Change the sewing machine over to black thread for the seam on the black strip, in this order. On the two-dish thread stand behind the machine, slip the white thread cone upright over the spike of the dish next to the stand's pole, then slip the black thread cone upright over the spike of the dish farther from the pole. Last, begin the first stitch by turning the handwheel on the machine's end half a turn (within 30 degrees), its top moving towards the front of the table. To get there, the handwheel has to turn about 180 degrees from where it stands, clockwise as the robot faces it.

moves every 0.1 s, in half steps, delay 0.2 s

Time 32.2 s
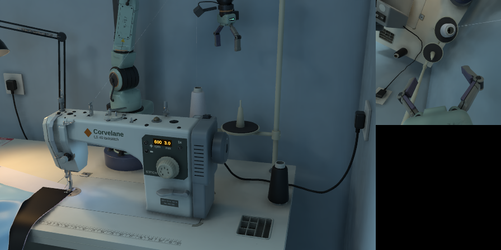C519 R529556580505600503452500587092e460508590

hold
R498502499500492500500
R497504497498478499500
R491506495496454499500
R486510491496432501500
R482514490494410500500
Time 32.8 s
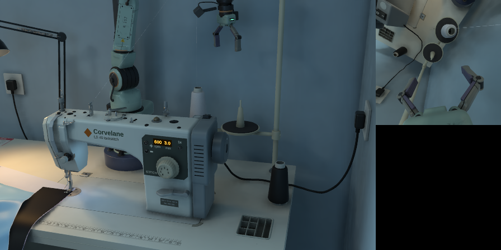C519 R529557579505600502446500584092e460508590

R479516488494394500500
R477518488494382498500
R473520487496378499500
R471522486497376497500
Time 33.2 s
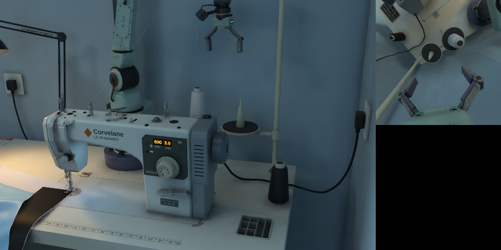C519 R526559578504600501414503551092e458508591

R470524488498374495497
R470524490500374494500
R467526491501374490496
R465528492504374489500
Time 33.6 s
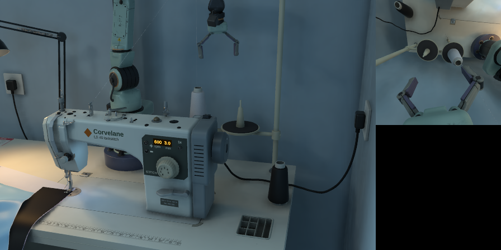C519 R522562576505600502401505486090e455507594

R460530493505376485500
R458530494509376480500
R453530495511378474500
R451528496513378468500
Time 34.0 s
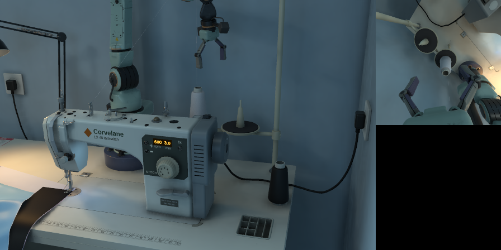C519 R516567575508599508432511428088e452507596

R446528497513380462497
R446526498514384454500
R446526503512386447500
R454526510507394441500
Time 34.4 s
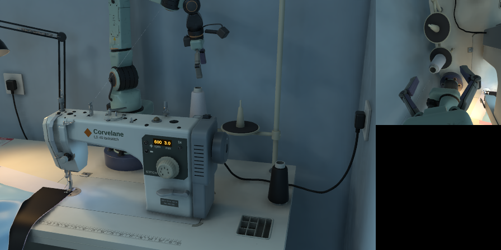C519 R508571574515596522492524403088e449507598

R463528515504400438500
R477530518498414442500
R487534519494426449497
R495534520491442459500
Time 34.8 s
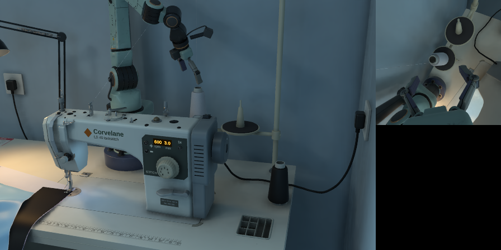C519 R501575575526588539552521417085e448507598

R501532517489456471500
R502524513491470482500
hold
hold
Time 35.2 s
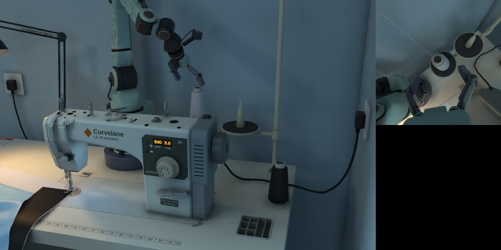C519 R500581578532584544578503437082e448507597

hold
hold
hold
R506514506
R513530513
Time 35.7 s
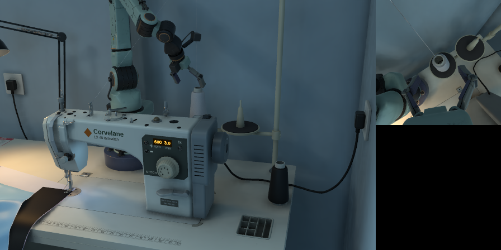C519 R501582579532584544581500441082e448507596

R520550522
R525564525
R526568530
R525566527
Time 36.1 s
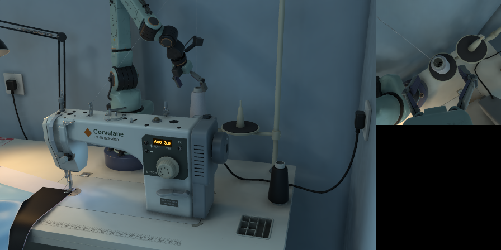C519 R503587581532584544581501441082e449507595

R520554522
R515540518498500499460
R509524511498500499460
R504512506500500500460
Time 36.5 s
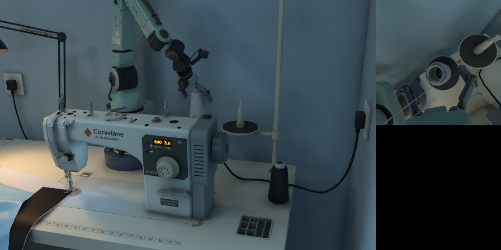C519 R506596585532584544581501441082e453507590

R502504501500500500465
R500502500
hold
hold
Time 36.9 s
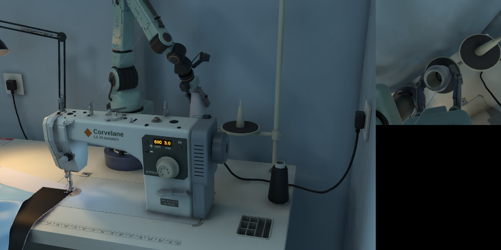C519 R507598586532584544581500441047e455508588

hold
R500486500
R500468500
R500438500
R500414500
R500394500
R504384499500504500500
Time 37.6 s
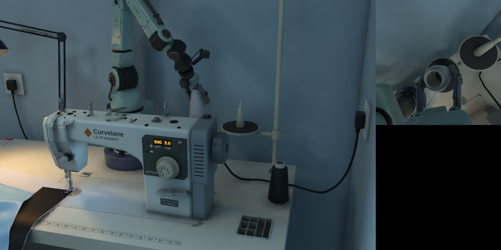C519 R507595586532584544581500441047e453507591

R524386491500518500500e482502540
R549398485500534500500
R580428475500550500500
R606458468501562498500
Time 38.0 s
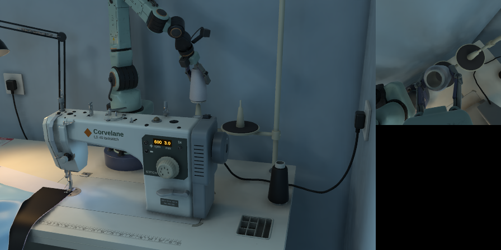C519 R508578585533584543579500439047e448507599

R618482464501566498500
R620494465501566498500
R606504468501556498500
R589512473501544498500
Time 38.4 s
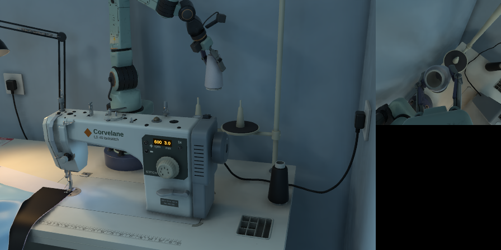C519 R522569581543584532559500419047e449507598

R564522480501532498500
R541526486498520499500
R522522493498512499500
hold
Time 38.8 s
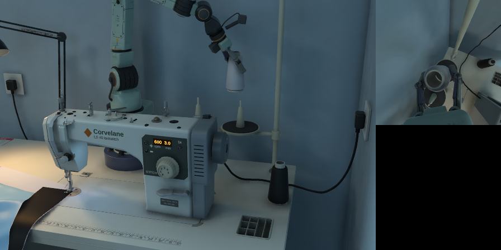C519 R537570576551584520536501407047e454507592

hold
hold
hold
R500516500
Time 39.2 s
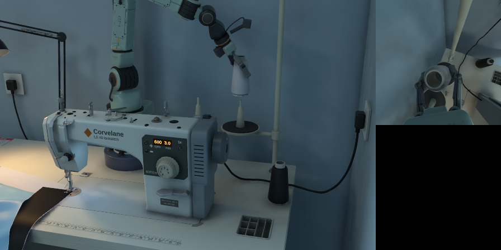C519 R540573576552584517531500405047e456507591

R500536500
R501562498
R501578498
R501588498
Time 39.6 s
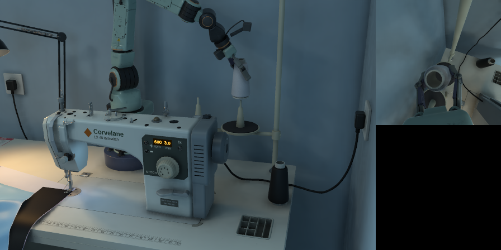C519 R540576576552584517531500405047e456508590

R501588498
R500580500
R498568499
R498552499
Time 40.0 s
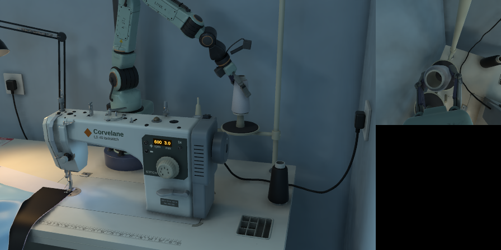C519 R540589575552584517531500405047e461509585

R498538499
R500522500
hold
R500504500
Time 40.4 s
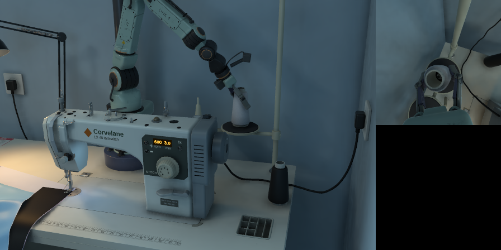C519 R540597575552584517531500405047e465510581

hold
hold
R500502500500500500535
hold
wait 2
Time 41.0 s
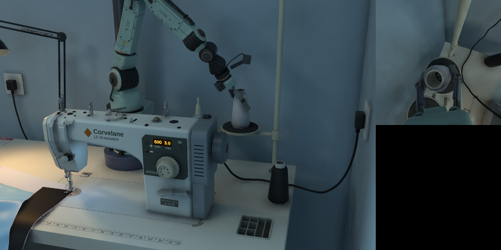C519 R540598575552584517531500405047e466511580

hold
hold
hold
hold
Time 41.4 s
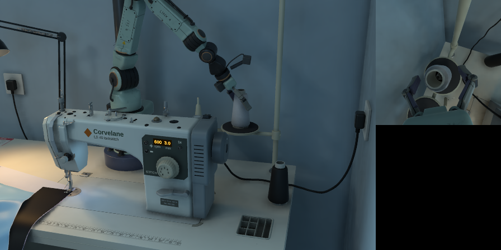C519 R540599575552584517531500405082e466511580

R491484497
R482468492
R466442482500504500500
R456426468500508500500
R455422438500522500500
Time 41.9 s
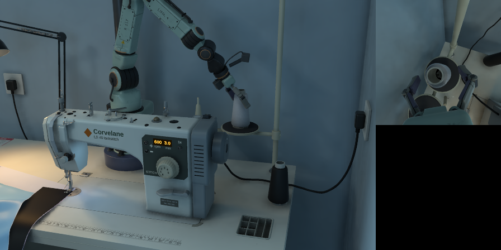C519 R539596575552584516531500405082e464510581

R464430407501536498497
R487464382501554498500
R511500369501566498496
R535542372501572498500
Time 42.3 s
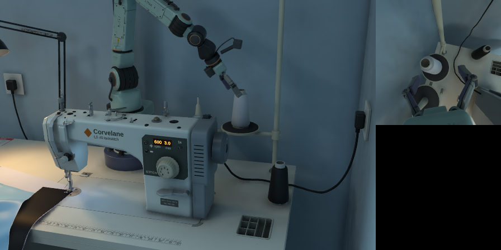C519 R533586567554584512522500402082e456508588

R551572382501574498500
R560594398499570497500
R563608407499566497500
R556612417497558497500e591560413
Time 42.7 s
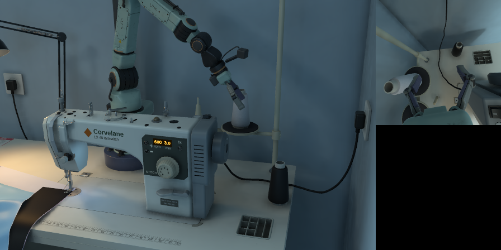C519 R537590545555583490481501402078e461509581

R547610425496550499500
R538600439496538499500
R531586451498528499500
R526566467
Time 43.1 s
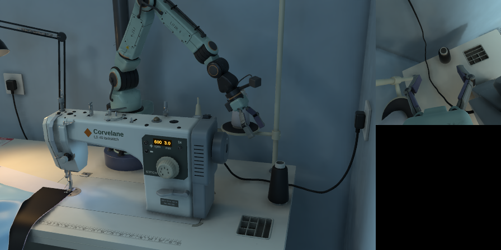C519 R546607532550582473452500412078e474517568

R520548477
R513530486
R508516494
hold
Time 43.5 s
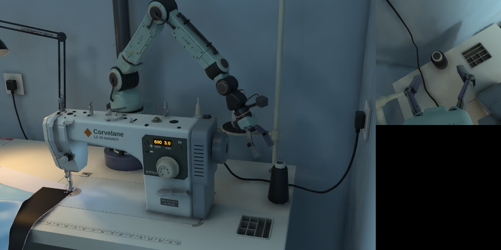C519 R549616527547582468444500417078e483526561

hold
hold
R508514494
R517528489
R528548480
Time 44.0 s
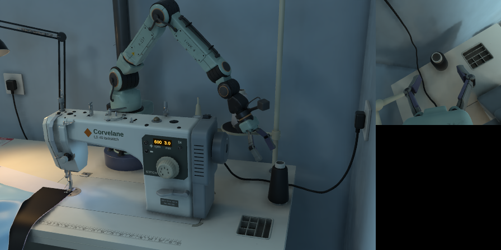C519 R550618526547582468444500417078e484527560

R536562476
R538568475
R537564477
R532552481
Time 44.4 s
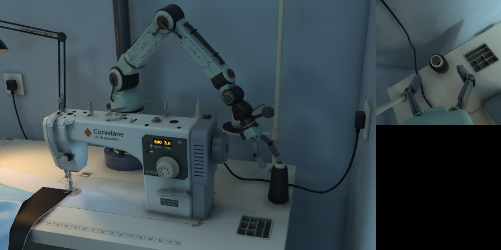C519 R554624524547582468444500417078e488532557

R524540485500502500460
R514524490500502500460
R506514496500500500460
hold
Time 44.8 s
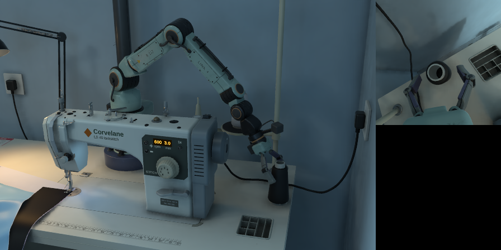C519 R559633520547582468444500417078e494541553

R500502500500500500466
hold
hold
hold
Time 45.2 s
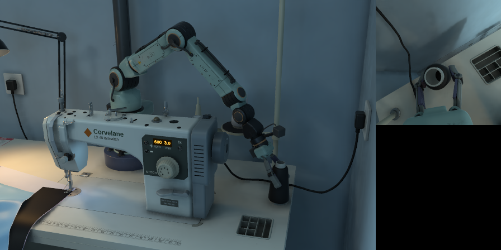C519 R560635520547582468444500417048e495542553

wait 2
R499482502
R499462504500498500500
R492428510500494500500
R485402520500486500500
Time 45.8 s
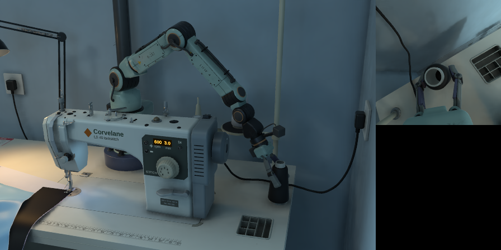C519 R560634520547582468444500417047e495542553

R468382540500476500500
R452374555500464500500
R436376571500454500500
R426382581500444500500
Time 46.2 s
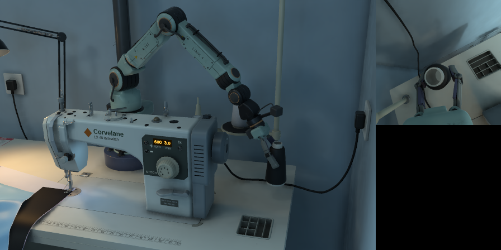C519 R557619524550582472450500413047e489533557

R417388588500436500500
R412394592500430500500
R408398596500426500500
R406402597500424500500
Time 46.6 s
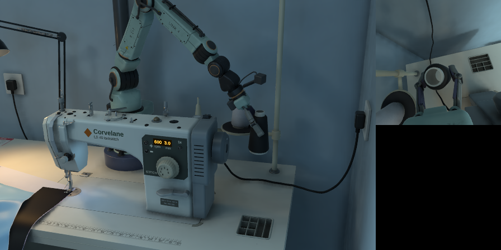C519 R546601536556582487477500403047e474518566

R405406601500420500500
R403412604500418500500
R405418611500414500500
R409424617500414500500
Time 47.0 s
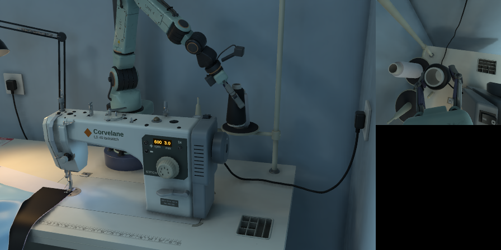C519 R533587549557582507512500401047e460510579

R415434619500416500500
R423448620500422500500
R434468608502436501500
R443484593502450501500
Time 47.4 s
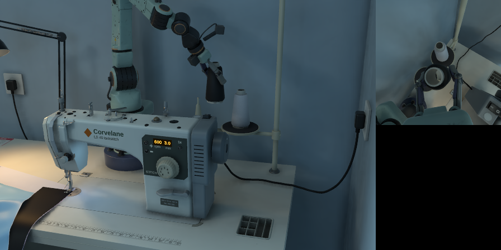C519 R518574569547582533558500419047e452507591

R457500572502466501500
R468508550
R481508532
R490506516500496500500
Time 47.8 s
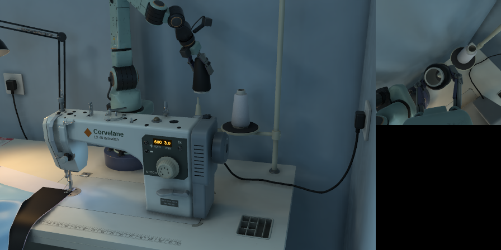C519 R509572583536582544577500436047e449507598

R496502505
hold
hold
hold
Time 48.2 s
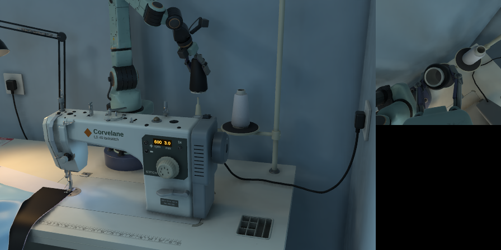C519 R508573586535582545579500439047e448507601

R500516500
R500536500
R498562499
R499578497
R497588497
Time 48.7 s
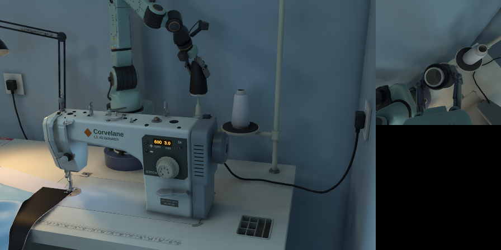C519 R508576586535582545579500439047e448507600

R497590497
R496582499
R498570499
R498552499
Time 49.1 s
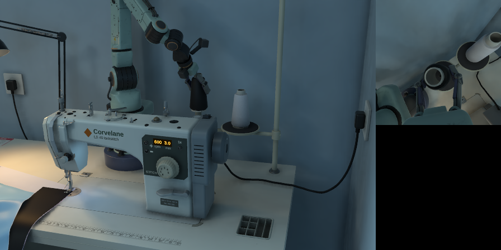C519 R507589585535582546579500439047e451507595

R498538499
hold
R500510500
R500504500
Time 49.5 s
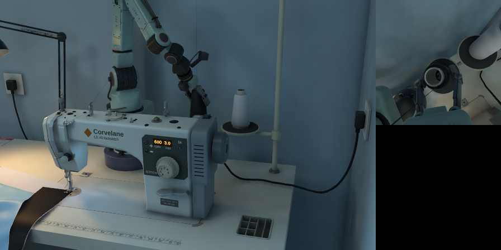C519 R507598585535582545579500439047e454508588

hold
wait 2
R500500500500500500534
hold
hold
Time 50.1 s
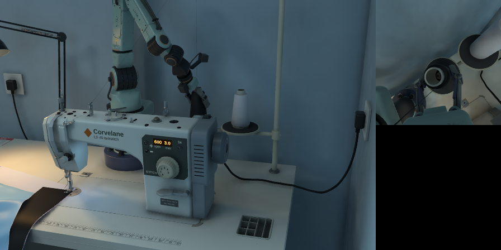C519 R507599585535582545579500439047e455508587

hold
hold
hold
hold
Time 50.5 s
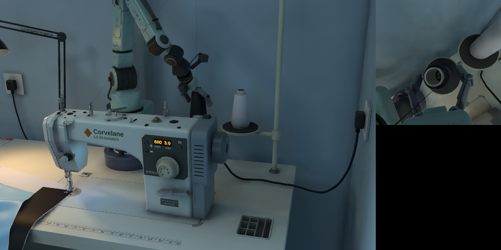C519 R507599585535582545579500439081e455508587

hold
R497484490502502501500
R495464477504506501506
R494438456504522506500
R498418438507542511510
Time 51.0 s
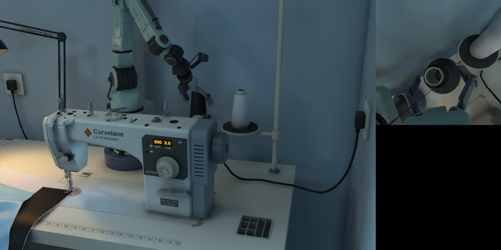C519 R507598585535582545579500438082e455508587

R511414425511570518500
R526418416514596526500
R546434414520614528500
R562448416523624525500
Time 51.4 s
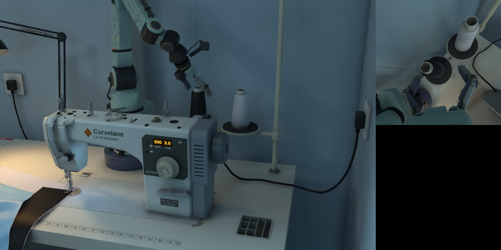C519 R507587577539582541566506425082e451507592

R578462414523628520500
R588472414520630515500
R594482409518632510500
R599490409513632506500
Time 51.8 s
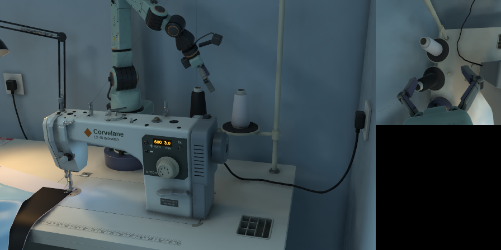C519 R517578562548586520500522403092e451507594

R595500408508632503500
R588506408502634501500e551512443
R575514411497634497500
R560518417494634494500
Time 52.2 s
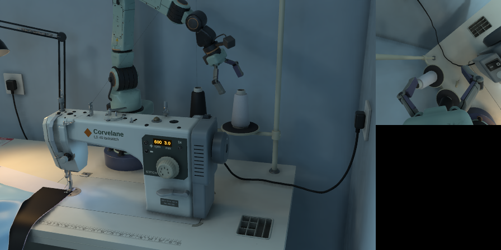C519 R531577548547588491436527428092e455508589

R540524425489632490500
R522530429483632488500
R502534437477630486500
R485536444474630483500
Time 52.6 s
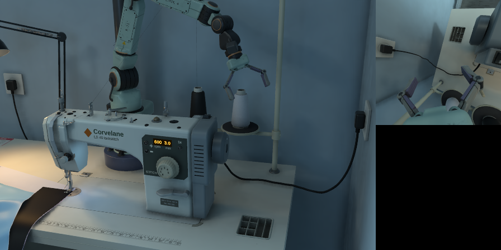C519 R541579534532586460405528486092e466511579

R472536452469628479500
R460538461464626475500
R453540469455622470500e603566520
R449540476451616464500e597564539
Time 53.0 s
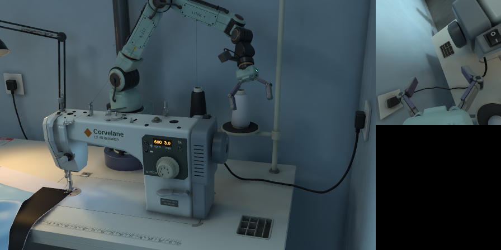C519 R539585525502577437420539545092e482519574

R448540480446608460500e588562553
R449538483443600455500e576560551
R455540483448584455500e560554540
R462538483453568457500e545546528
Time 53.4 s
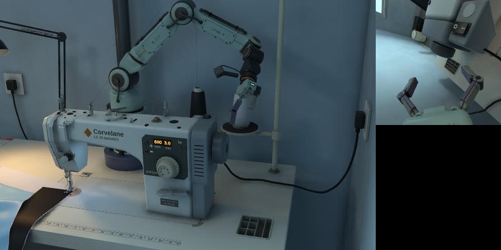C519 R531591521471562427467565569092e497528578

R470534483464550462500e530532517
R477528486474534470500
R487518489486520480500
hold
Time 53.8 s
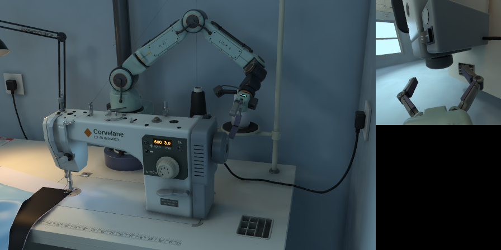C519 R525597519457553427507583555092e505536583

R499504497497504497500
hold
hold
hold
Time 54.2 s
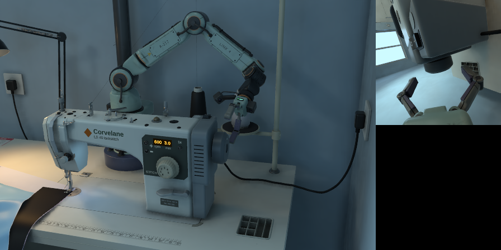C519 R524599518456552427515585551092e506537583

R494508492
R488516479
R478524465
R474530457
R472532457
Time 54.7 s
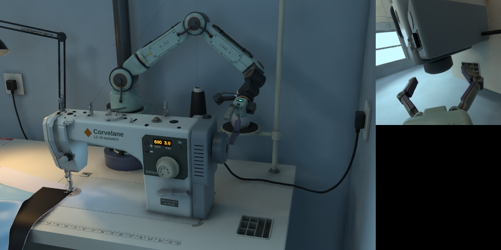C519 R524600517456552427515585551092e507538583

R474530457
R480524466
R484518473
hold
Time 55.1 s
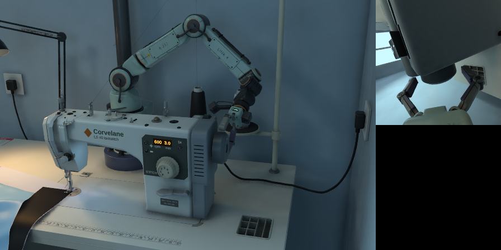C519 R520604510456552427515585551092e506539578

R494506492
hold
R500502500500500500476
R500500500
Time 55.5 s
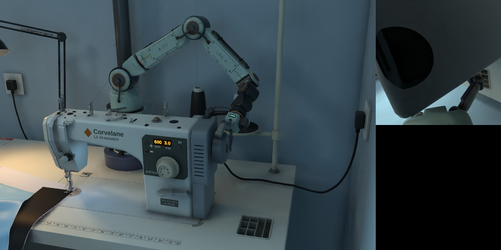C519 R518607507456552427515585551092e506540576

hold
hold
hold
hold
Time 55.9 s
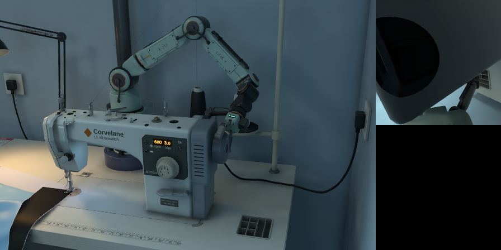C519 R518607507456552427515585551085e506540576

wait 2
R499502502512500496500
R499502502526500492500
R499504502545500486500
R501504503559500482500
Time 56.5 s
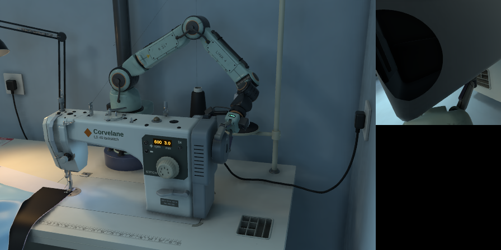C519 R518607507456553428516584552080e506540575

R501504503568500479500
R501504504575500477500
R501504504578500476500
R501504504578500476500
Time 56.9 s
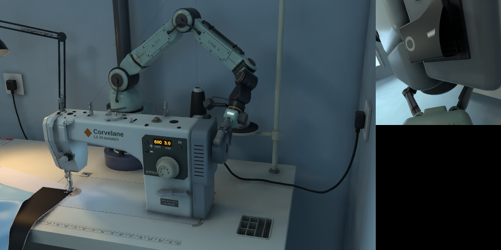C519 R518607507461573444522567571080e499534571

R501504504578500476500
R502504505578500476500
R502504505578500476500
R502504507578500476500
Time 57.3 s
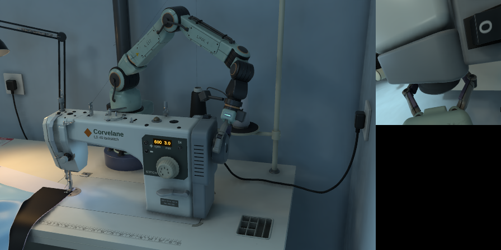C519 R518607507473595483528525593080e491532561

R502504507575500477500
R504504508575500479500
R504504508568500481500
R502504507561500483500
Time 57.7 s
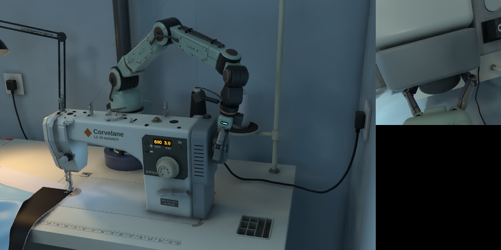C519 R518607508485596522529483594080e486539549

R502504507547500486500
R502504507537500489511
hold
hold
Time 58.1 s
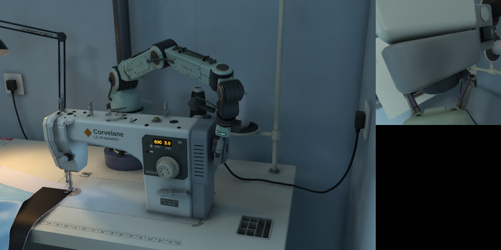C519 R518607508493587548526455585080e484552538

hold
R500500500
hold
R501500498498500499500
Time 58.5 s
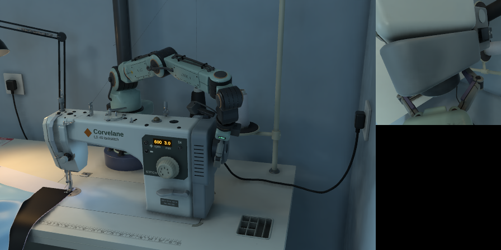C519 R518607509495582557524446581092e484557536

R501500498484500505500
R501498498465500509500
R501492496441500518500
R501488496422500524500
R501484496408500528500
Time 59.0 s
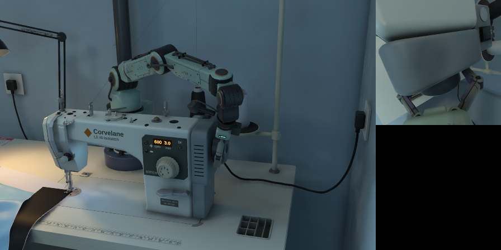C519 R518607508494584554525449582092e485553538

R501484498401500530500
R498488499397500530500
R497496501397500530500
R496504499397498530500e554480603
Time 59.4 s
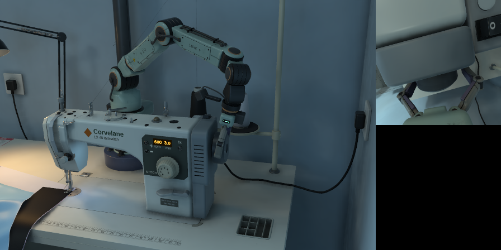C519 R519606508481598510529496595092e488537552

R495508496399498531500
R494508492406498529500
R496506492418498525500
R498500493434498520500
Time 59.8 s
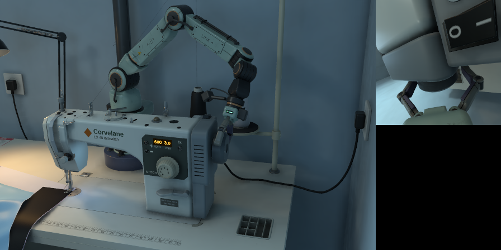C519 R518606508465584459526550582092e496532567

R499498497451498515476
R501498498470498509500
hold
hold
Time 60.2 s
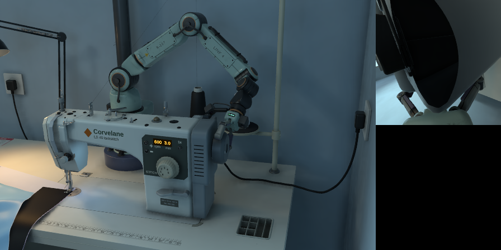C519 R518607507457560432518579559092e505538575

R500502500500500500500
R500502500511500498500
R500504500525500494500
R500504500544500488500
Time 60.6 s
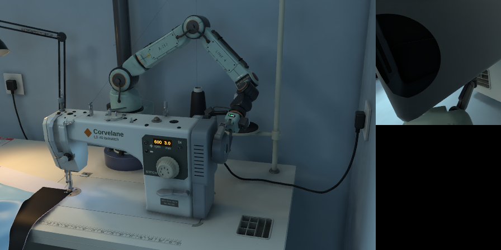C519 R518606507456552427515585551081e506540577

R501506503559500482500
R501506503570500480500
R501506503575500477500
R501506503577500478500
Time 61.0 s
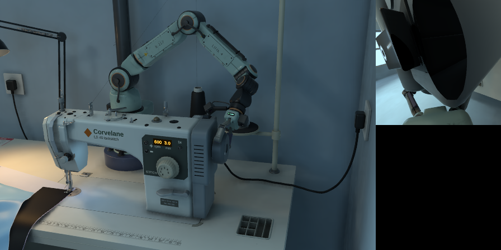C519 R518607507458563435519576562081e502535573

R501506504578500476500
R501506504578500476500
R502506505578500476500
R502506505578500476500
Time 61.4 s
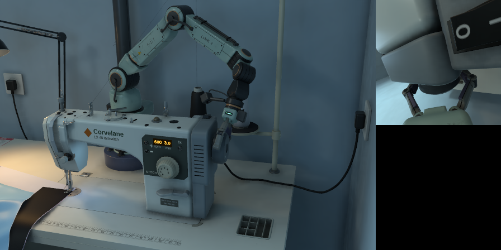C519 R518607507467587464526545585081e493531564

R502506505578500476500
R502506507577500478500
R504504508575500477500
R504504508570500480500
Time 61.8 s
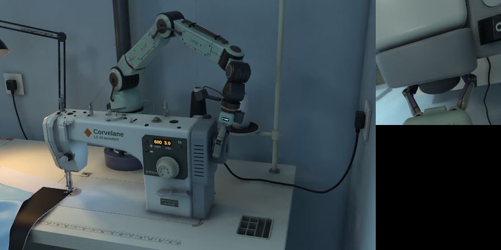C519 R518607508481598507529499596081e487536552

R504504508561500483500
R504504508549500487500
R502504507537500489511
hold
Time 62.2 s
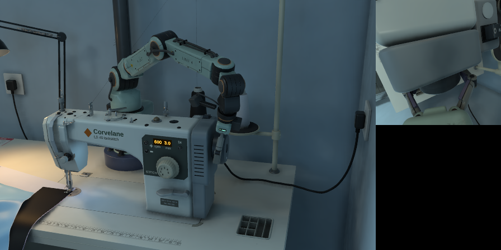C519 R518607508492590543527461588081e484548540

hold
hold
hold
hold
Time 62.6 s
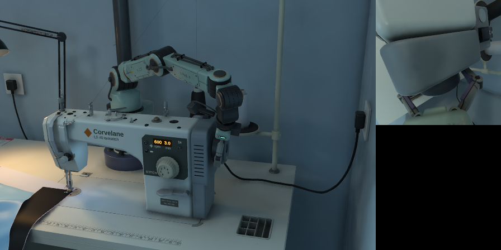C519 R518607509495583556524446581092e484556536

R501488492
R503474484498500499500
R504454476483500501500
R506442475465502503500
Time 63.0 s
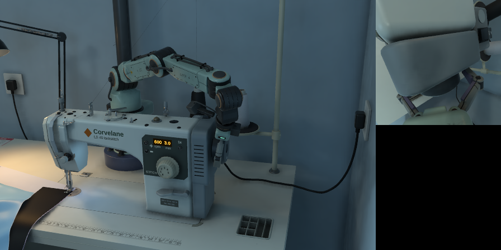C519 R518607508496582557525446580092e484557536

R507434479450502504500
R507436485441504505500
R507436492437504506500
R505438498437504506500
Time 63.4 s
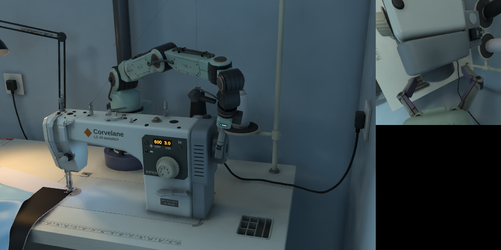C519 R519599505495589545526457587092e485552539

R504442499441502505500
R506446502448502503500
R504452501459502503500
R504460501470502500500
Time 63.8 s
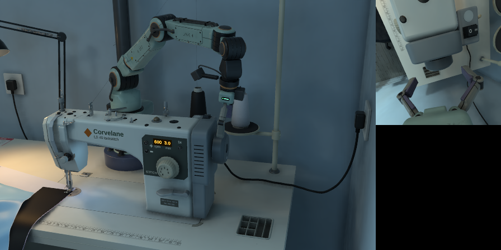C519 R520591504493598518528485595092e484534551

R502474501
hold
R502494501497500501500
R500498500
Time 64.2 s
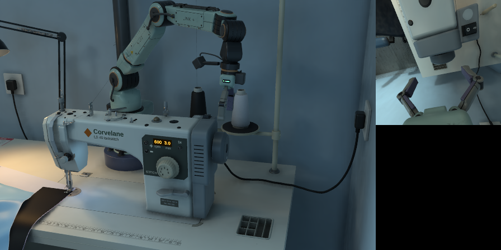C519 R521583504492600495529507595092e484527559

hold
hold
R500500500
hold
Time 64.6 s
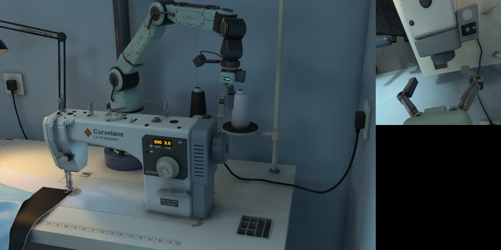C519 R521582504491599494529509595092e484527559

hold
hold
hold
hold
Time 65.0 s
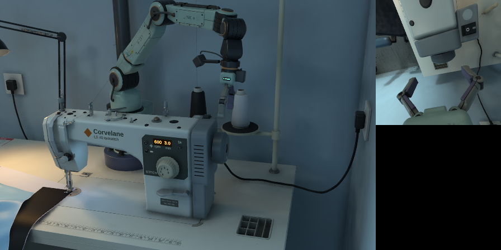C519 R521582504491599494529509595092e484527559

hold
hold
hold
hold
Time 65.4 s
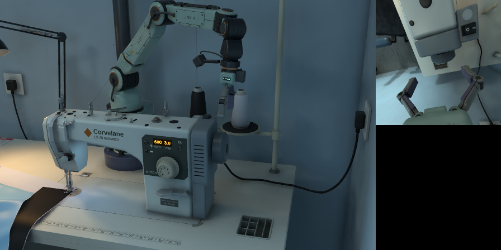C519 R521582504491599494529509595092e484527559

done
